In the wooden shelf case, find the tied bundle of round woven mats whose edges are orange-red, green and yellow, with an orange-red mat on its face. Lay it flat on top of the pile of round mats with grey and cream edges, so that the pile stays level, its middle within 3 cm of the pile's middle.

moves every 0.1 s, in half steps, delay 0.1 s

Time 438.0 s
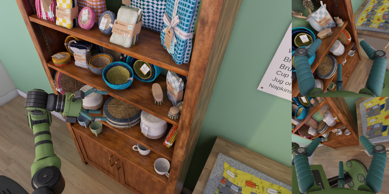C544 R522665277512546588598511481102e504693185 L463640382589539524527497404102e384675397

hold
R500496500 L500496500
R500486500e500486500 L500486500e500486500
R500472500e500472500 L500472500e500472500
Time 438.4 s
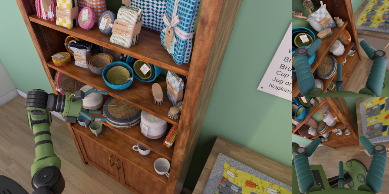C544 R522664277512546588598511481102e504693185 L463640382589539524527497404102e384675397

R500456500e500456500 L500456500e503456500
R500444500e502446503 L499442498e513446505
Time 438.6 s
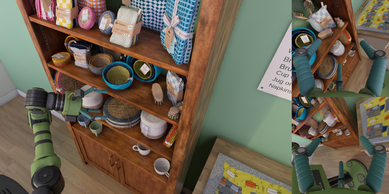C544 R522662277512546588598511481102e504691185 L464638382589539524527497404102e384673397

R500440500e502444503 L500440500e513444505
R500442500e502444503 L500442500e508444504
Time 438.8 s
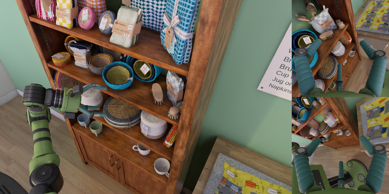C544 R522658277512546588598511481102e505687185 L463633382589539524527497404102e385668397

R500444500e501444502 L501444502e503444500
R500450500e499448498 L500448500e499448498
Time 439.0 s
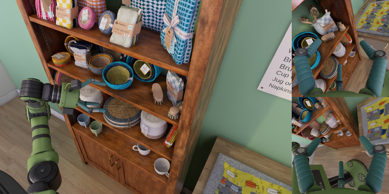C544 R522652277512546588598511481102e505681186 L463628382589539524527497404102e386663397

R498454501e499454498 L502454499e497452500
R500454500e499452498 L500452497e500452500
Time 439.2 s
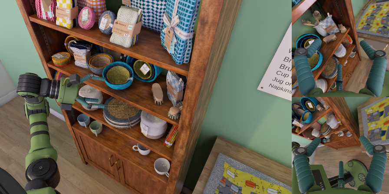C544 R522647277512546588598511481102e505676186 L463623382589539524527497404102e386658397

R500450500e500452500 L502450499e503452500
R500456500e500458500 L500456500e500456500
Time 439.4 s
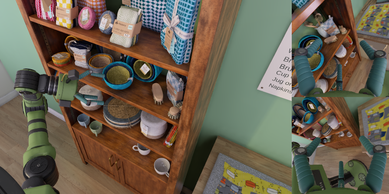C544 R522643277512546588598511481102e505672186 L463619382589539524527497404102e386654397

R500454500e500456500 L500456500e500456500
R500456500e500456500 L500454500e498456501
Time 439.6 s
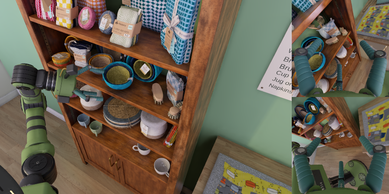C544 R522639277512546588598511481102e505668186 L464615382589539524527497404102e386650397

R500454500e499454498 L500454500e500454500
R500458500e499456498 L500458500e494456499
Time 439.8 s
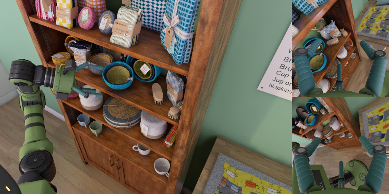C544 R522635277512546588598511481102e505664186 L463611382589539524527497404102e386646397

R500464500e497460495 L500464500e483460493
R500478500e497474495 L500476500e484472494
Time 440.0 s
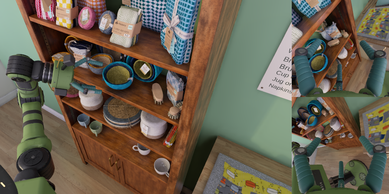C544 R522631277512546588598511481102e505660186 L463607382589539524527497404102e386642397

Le493488497
hold
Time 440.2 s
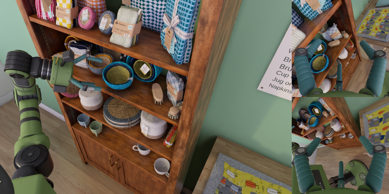C544 R522628277512546588598511481102e504657185 L464604382589539524527497404102e384639397

hold
hold
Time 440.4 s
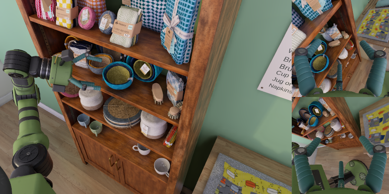C544 R522628277512546588598511481102e504657185 L463604382589539524527497404102e384639397

hold
L502502499
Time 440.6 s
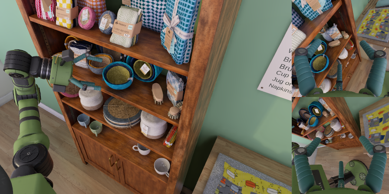C544 R522628277512546588598511481102e504657185 L464604382589539524527497404102e384639397

L519516489498504504500
L542534480496508508496
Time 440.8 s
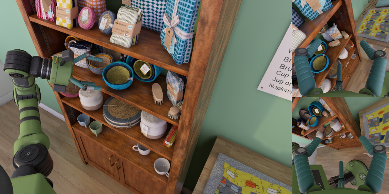C544 R522628277512546588598511481102e504657185 L464604382589539524527497404102e384639397

L568552468493512515500
L582564463492514516494
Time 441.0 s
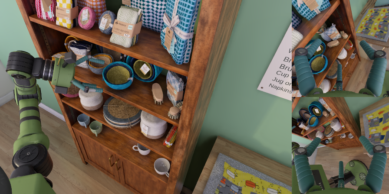C544 R522628277512546588598511481102e504657185 L466606380589541522525497403101e386638397

L593576458490516517500
L595582457489516515500
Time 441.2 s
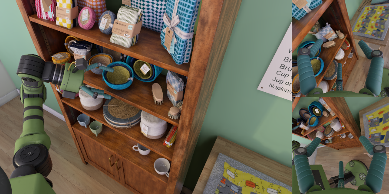C544 R522628277512546588598511481102e504657185 L473612377587546517522495403096e391638400

L596586456488514514500
L595586457487514512495
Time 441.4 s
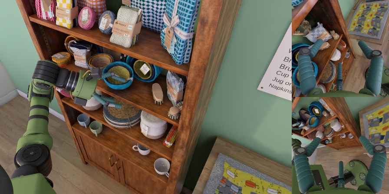C544 R522628277512546588598511481102e504657185 L482619373585551511517493402096e398639401

L593588458484512509500
L592590461485510506497
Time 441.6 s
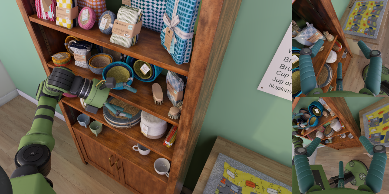C544 R522628277512546588598511481102e504657185 L490627369584555506514490401091e405642403

L589594463482506503500
L586598465482502498497
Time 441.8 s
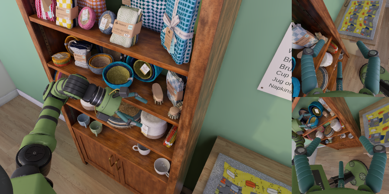C544 R522628277512546588598511481102e504657185 L499635366582557500511485402088e411644404

L581602472478498494500
L577606477475494489497
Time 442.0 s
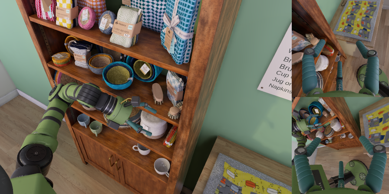C544 R522628277512546588598511481102e504657185 L507643363582557496509480403085e415648404

L572606483470490482500
L562606487469484478500
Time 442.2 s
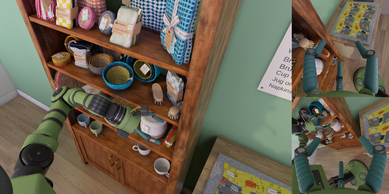C544 R522628277512546588598511481102e504657185 L514653360583555493510472404083e417651404

L548598495469480473500
L534590500470478472496
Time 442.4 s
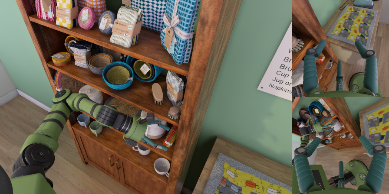C544 R522628277512546588598511481102e504657185 L520662359587549492512463408082e417655404

L523578505470476472500
L516570508472476471500
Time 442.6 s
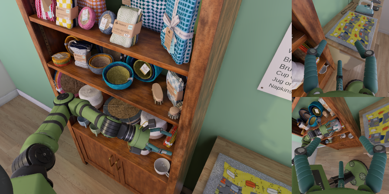C544 R522628277512546588598511481102e504657185 L524671359591541493515453413079e416660403

L511562512473474470500
L505558514475474471500e485582472
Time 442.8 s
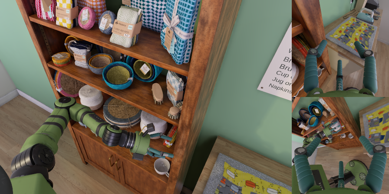C544 R522628277512546588598511481102e504657185 L525677359595532497516444419078e415665402

L502552516475472471500e482592464
L497548517476472470497
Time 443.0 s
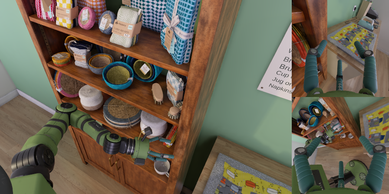C544 R522628277512546588598511481102e504657185 L526683360597524502517436425078e414673399

L494546519476470470500
L492544520476470470500
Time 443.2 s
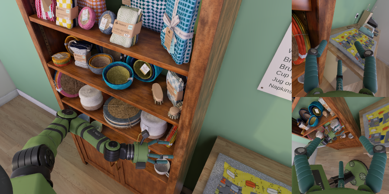C544 R522628277512546588598511481102e504657185 L526687362598516508517429432077e412681396

L491544521476470470500
L491546519476472470500
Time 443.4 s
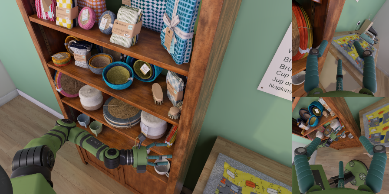C544 R522628277512546588598511481102e504657185 L525691363598508517516422439075e409691390

L491546519477472472500
L491546519477472472497
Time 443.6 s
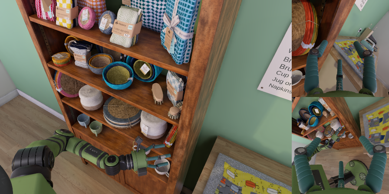C544 R522628277512546588598511481102e504657185 L524696365597500525514417447075e406700382

L490546520477470472500
L488546518476470470496
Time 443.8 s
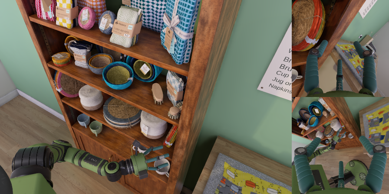C544 R522628277512546588598511481102e504657185 L524700367594494533511412454075e405707372

L488546518476472470500e509544413
L490546520477472472500
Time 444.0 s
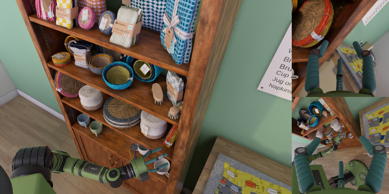C544 R522628277512546588598511481102e504657185 L523704369590489542507408461071e404713363

L491546519477472472500
L491546521476472470500
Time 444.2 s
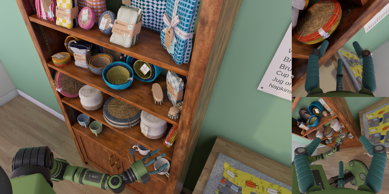C544 R522628277512546588598511481102e504657185 L522708371585484551502405468071e405716356

L491546521476472470500
L492544523476472470497
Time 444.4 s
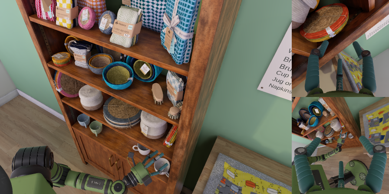C544 R522628277512546588598511481102e504657185 L521713372578481559496403475071e407718350

L493544525477472472500
L497544530476472473500
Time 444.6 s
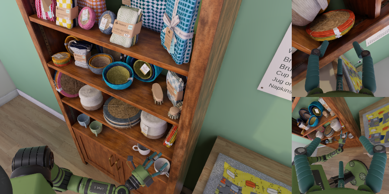C544 R522628277512546588598511481102e504657185 L520717375571479567488402481069e411720346

L500544537476472473500
L504538544477474475500
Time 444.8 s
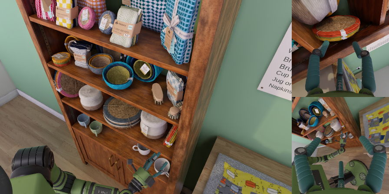C544 R522628277512546588598511481102e504657185 L519721377563478574481403487068e415721343

L512528548483480480500
L517514547488486487500
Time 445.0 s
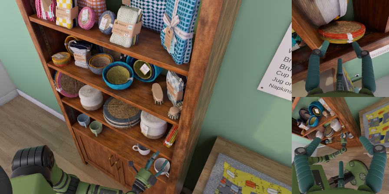C544 R522628277512546588598511481102e504657185 L520724380555478581474404492068e420721340

L513504532
L506500515
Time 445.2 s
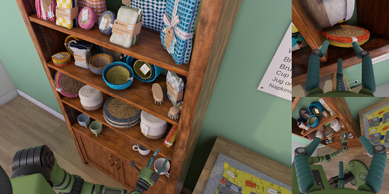C544 R522628277512546588598511481102e504657185 L521726385549479584469405494068e425721340

hold
hold
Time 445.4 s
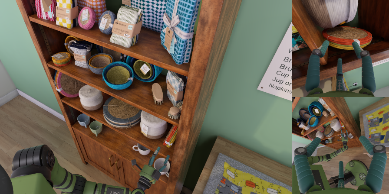C544 R522628277512546588598511481102e504657185 L522726387548480585468405495068e427720340

hold
L507498517
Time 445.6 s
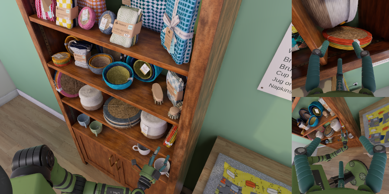C544 R522628277512546588598511481102e504657185 L522726387548480585468405495068e426720340

L514496534
L523490550
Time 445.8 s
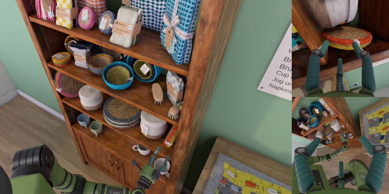C544 R522628277512546588598511481102e504657185 L522726387548480585469405496068e427720341

L528490553
L530488555
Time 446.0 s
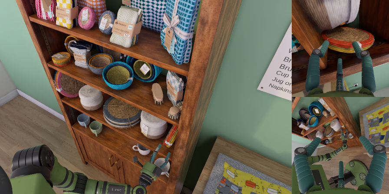C544 R522628277512546588598511481102e504657185 L524725391548480585468405495068e428720343

L530488555
L527488547
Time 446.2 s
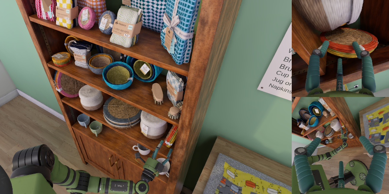C544 R522628277512546588598511481102e504657185 L526724396548480585468405495068e431719345

L522490538
L514496522
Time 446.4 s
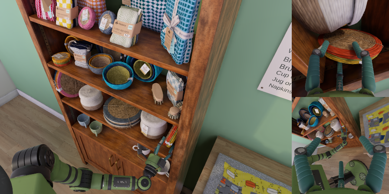C544 R522628277512546588598511481102e504657185 L529723401548479585468405495068e434717347

L505498511
hold
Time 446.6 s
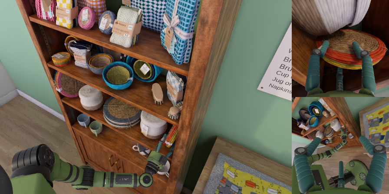C544 R522628277512546588598511481102e504657185 L531722404548480585468405495068e436717349

L500500500500500500460
L500500500500500500460
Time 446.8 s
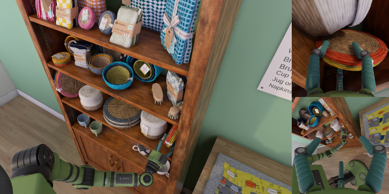C544 R522628277512546588598511481102e504657185 L531722404548480585468405495068e436717349

L500500500500500500460
L500500500500500500460
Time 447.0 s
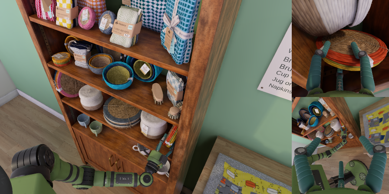C544 R522628277512546588598511481102e504657185 L531723404548480585469405495052e436717349

L498498501499500498490
L498492497497502495490
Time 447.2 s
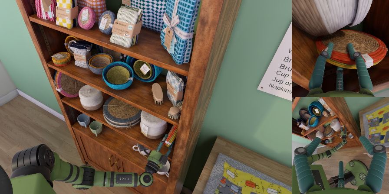C544 R522628277512546588598511481102e504657185 L531723404549480585469405496043e436717349

L493486490496504491490
L486484473493506487490
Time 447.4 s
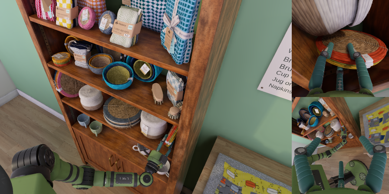C544 R522628277512546588598511481102e504657185 L531722404549480585468405497043e435717349

L478484459494506485500
L474488450496506484500
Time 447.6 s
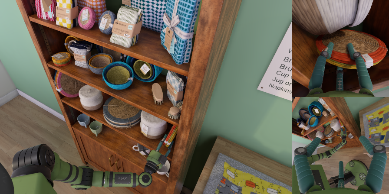C544 R523628277512546588598511481102e504657185 L530722403550482585466406500043e433717348

L476490453497506485500
L484492467499504488500
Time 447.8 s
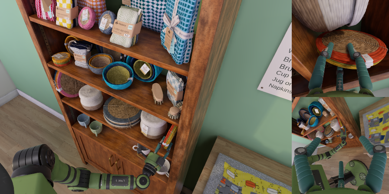C544 R523628277512546588598511481102e504657185 L528721398550482584462408503043e430719347

hold
hold
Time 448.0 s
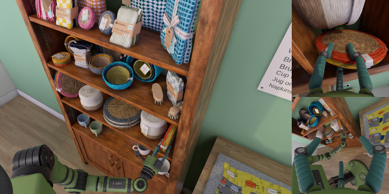C544 R522628277512546588598511481102e504657185 L526721395551482584459409505043e428719345

hold
hold
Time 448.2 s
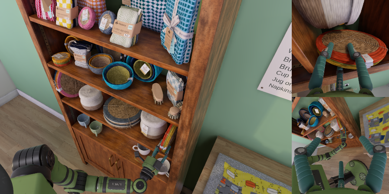C544 R523628277512546588598511481102e504657185 L526721394551481584458409505043e428719345

hold
L500496500505500497500
hold
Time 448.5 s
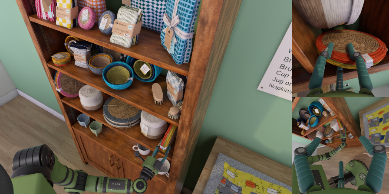C544 R522628277512546588598511481102e504657185 L526720394551481584458409505043e428719345

hold
L499496498
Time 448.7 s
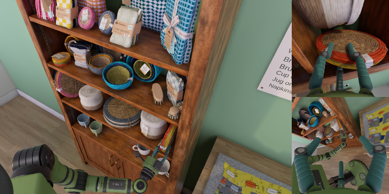C544 R523628277512546588598511481102e504657185 L526721394551480584457410505043e428719345

hold
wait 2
L499494498
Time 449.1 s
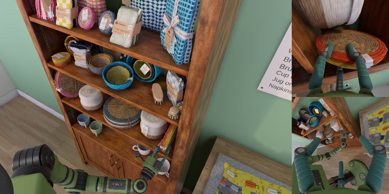C544 R522628277512546588598511481102e504657185 L526720394551480584457410505043e428719345

L498494497
hold
hold
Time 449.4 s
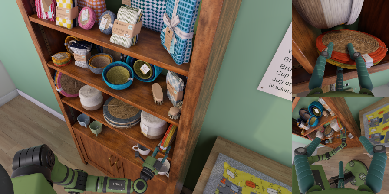C544 R523628277512546588598511481102e504657185 L526720394551480584457410505043e428719345

hold
hold
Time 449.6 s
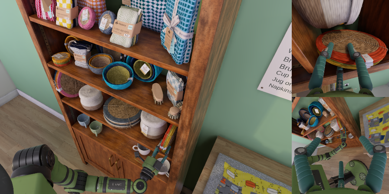C544 R523628277512546588598511481102e504657185 L526720394551480584457410505043e428719345

L483496480506502498500
L465498458510502500500
L444498432514504502500
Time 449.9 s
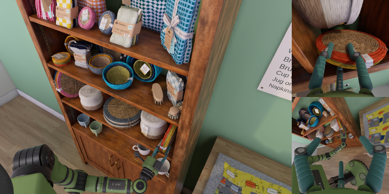C544 R523628277512546588598511481102e504657185 L525720394551480584457410504043e427719345

L432498419518504504500
L421496411517506507500
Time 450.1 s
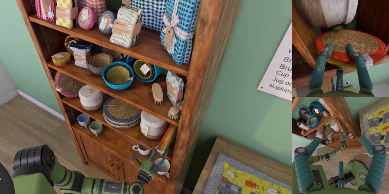C544 R523628277512546588598511481102e504657185 L521721388552478582459409502043e422720344

L411496414520504510500
L400494422520502515500
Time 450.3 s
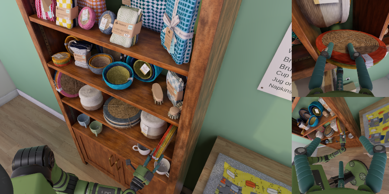C544 R522628277512546588598511481102e504657185 L514721380555475580461408498043e415721342

L391492433521498519500
L379490449520494525500
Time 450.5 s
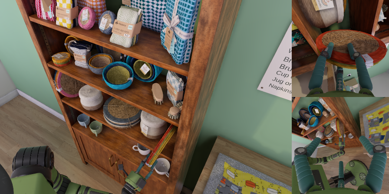C544 R523628277512546588598511481102e504657185 L506721373557474578465406494043e406721340

L374486465521490529500
L370484487521486532500
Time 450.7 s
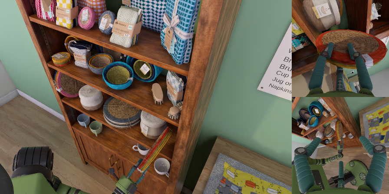C544 R523628277512546588598511481102e504657185 L496720368558474577473404488043e396719339

L373480505518482536500
L379482523517480537500
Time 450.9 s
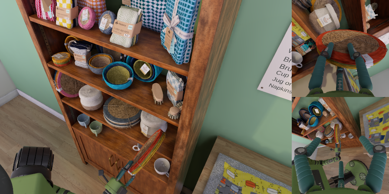C544 R522628277512546588598511481102e504657185 L485719365558476577484403482043e386715338

L386482537517478537500
L397486549518478536500
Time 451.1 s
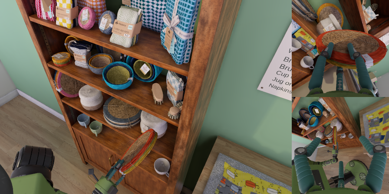C544 R522628277512546588598511481102e504657185 L474717367557480580497403477043e376710338

L406486558518478536500
L417490569518478536500
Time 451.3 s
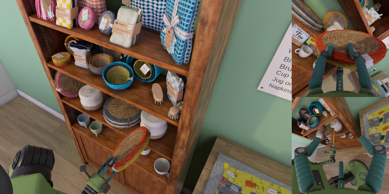C544 R522628277512546588598511481102e504657185 L464716371554483583511404473043e369705339

L427494580518478536500
L438498596520476535500
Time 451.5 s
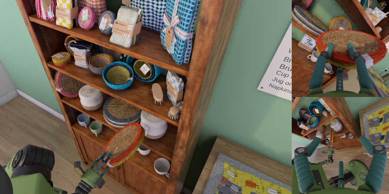C544 R522628277512546588598511481102e504657185 L456716376551486585524408470043e363700340

L450502609522476534500e487478534
L461504621522476534500e500488542
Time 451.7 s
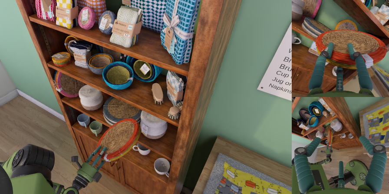C544 R522628277512546588598511481102e504657185 L451715384546487588537413467043e360696342

L472506626520476535500e509494547
L482504626514476534500
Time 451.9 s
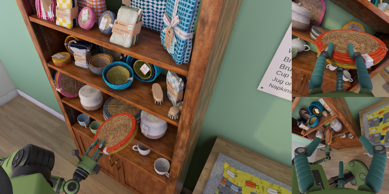C544 R522628277512546588598511481102e504657185 L447716395541487590549420466043e360694345

L493500623510474535500
L506496614502474533500
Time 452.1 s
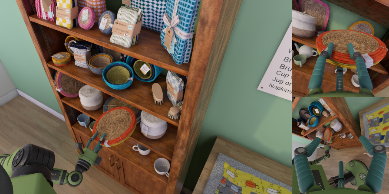C544 R522628277512546588598511481102e504657185 L445717406536487592561428466043e361694349

L519490605498472531500e548526547
L529490595491472529500
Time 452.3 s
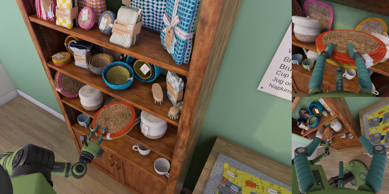C544 R522628277512546588598511481102e504657185 L445717417530491595572436472043e364696353

L534494589491474526500
L530510572494482516500
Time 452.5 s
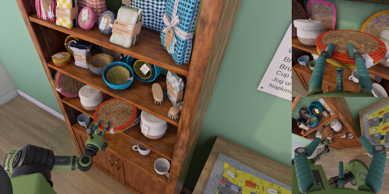C544 R522628277512546588598511481102e504657185 L447716425522497598580443480043e369698357

L520524552500492507500
L508522529503498500500
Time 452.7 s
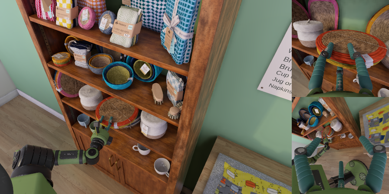C544 R522628277512546588598511481102e504657185 L450717433515502599585449489043e375701361

hold
hold
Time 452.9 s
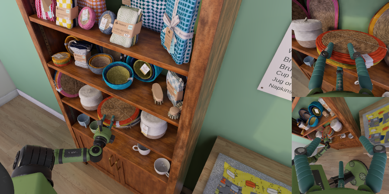C544 R523628277512546588598511481102e504657185 L451720436514502599586450489043e377702362

hold
L502500499
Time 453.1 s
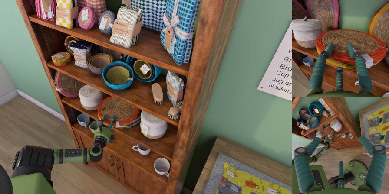C544 R522628277512546588598511481102e504657185 L451720436514502599586449489043e377702362

hold
hold
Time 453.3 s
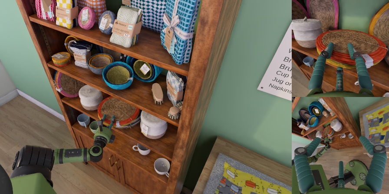C544 R522628277512546588598511481102e504657185 L451720436514502599586449489043e377702362

L500500500498500501519
hold
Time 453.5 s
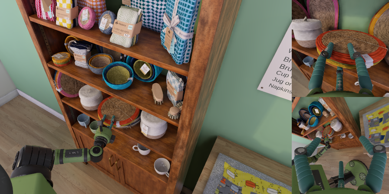C544 R522628277512546588598511481102e504657185 L451720436513501599586449489043e378702362

hold
hold
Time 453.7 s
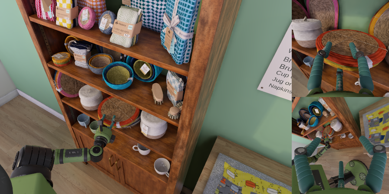C544 R522628277512546588598511481102e504657185 L451720437513502599586450489060e378702362

L498502494498500501514
L496502471496500501500
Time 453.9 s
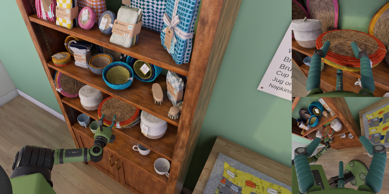C544 R522628277512546588598511481102e504657185 L451720436513502599586450489062e378702362

L493500446494500502500
L491498433491500501500
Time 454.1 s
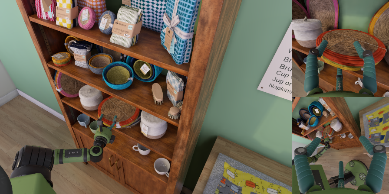C544 R522628277512546588598511481102e504657185 L451720435513503599586450490076e377702362

L492490441491500501500
L497470468490500503500
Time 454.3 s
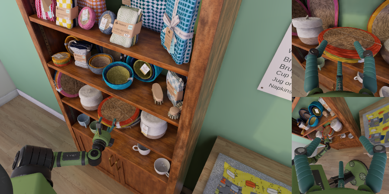C544 R522628277512546588598511481102e504657185 L450720429513505599586450491076e375702359

L503452500490500503500e492484520
L512456533490500503500
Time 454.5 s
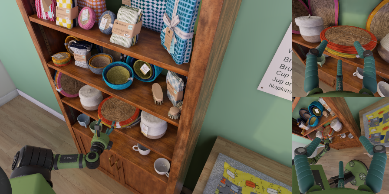C544 R522628277512546588598511481102e504657185 L449718425513509599586450493076e374702357

L520476555491500501500
L524494564
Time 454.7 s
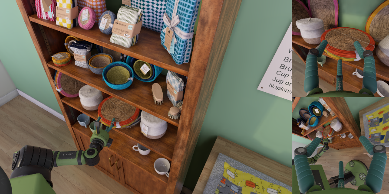C544 R522628277512546588598511481102e504657185 L450713427514512598587451494076e373700360

L526498567499500498500
L521500556
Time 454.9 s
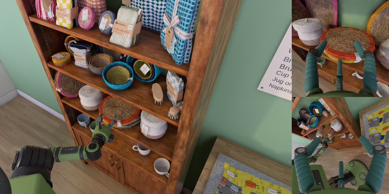C544 R522628277512546588598511481102e504657185 L452713432513515598587451495077e376700364

L516500540
L505500504497500500500
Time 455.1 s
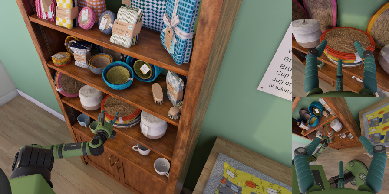C544 R522628277512546588598511481102e504657185 L454713437513515598587451496077e378700366

L497498465494500502514
L490496424491500501500
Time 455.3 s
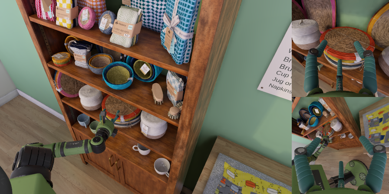C544 R522628277512546588598511481102e504657185 L455712438513516598587451496077e379700367

L487494399490500503526
L487492399488500501500
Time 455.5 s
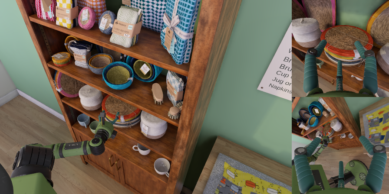C544 R522628277512546588598511481102e504657185 L454712433513519597587451498087e378700365

L489490417490500500500
L492496451
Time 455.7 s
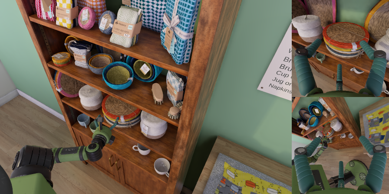C544 R522628277512546588598511481102e504657185 L453711423513522597588452499102e376701362

hold
hold
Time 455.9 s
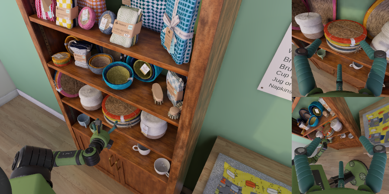C544 R522628277512546588598511481102e504657185 L452711417513525596587451500102e375702359

L500500500
hold
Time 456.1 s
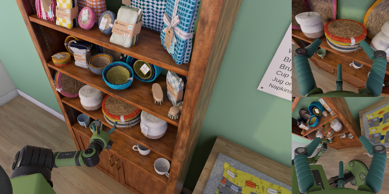C544 R522628277512546588598511481102e504657185 L452711417513525596587452500102e375702359

L500498497498500501500
L500500500
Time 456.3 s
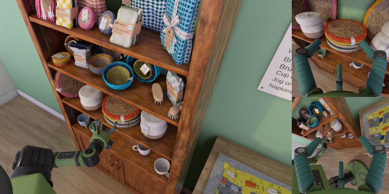C544 R522628277512546588598511481102e504657185 L452711417513525596587452500102e375702359

hold
hold
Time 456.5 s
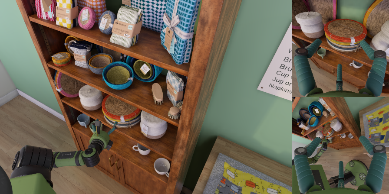C544 R522628277512546588598511481102e504657185 L452711417513525596588452501102e375702359

hold
hold
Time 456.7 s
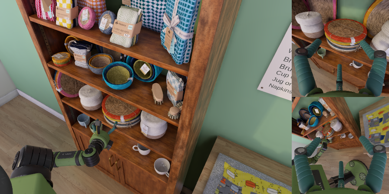C544 R522628277512546588598511481102e504657185 L452711417513526596588452501102e375702359

hold
hold
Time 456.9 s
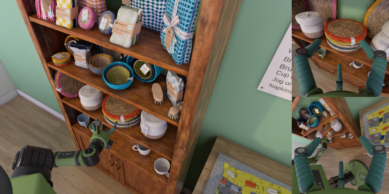C544 R522628277512546588598511481102e504657185 L452711417513525596588452501102e375702359

hold
hold
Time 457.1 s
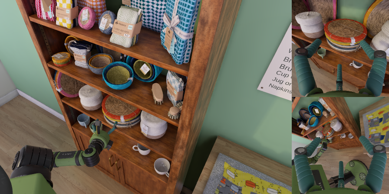C544 R522628277512546588598511481102e504657185 L452711417513525596588452501102e375702359

hold
hold
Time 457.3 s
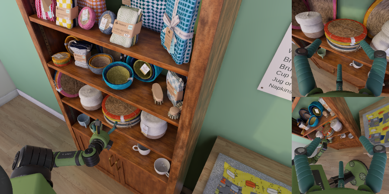C544 R522628277512546588598511481102e504657185 L452711417513525596588452501102e375702359

done
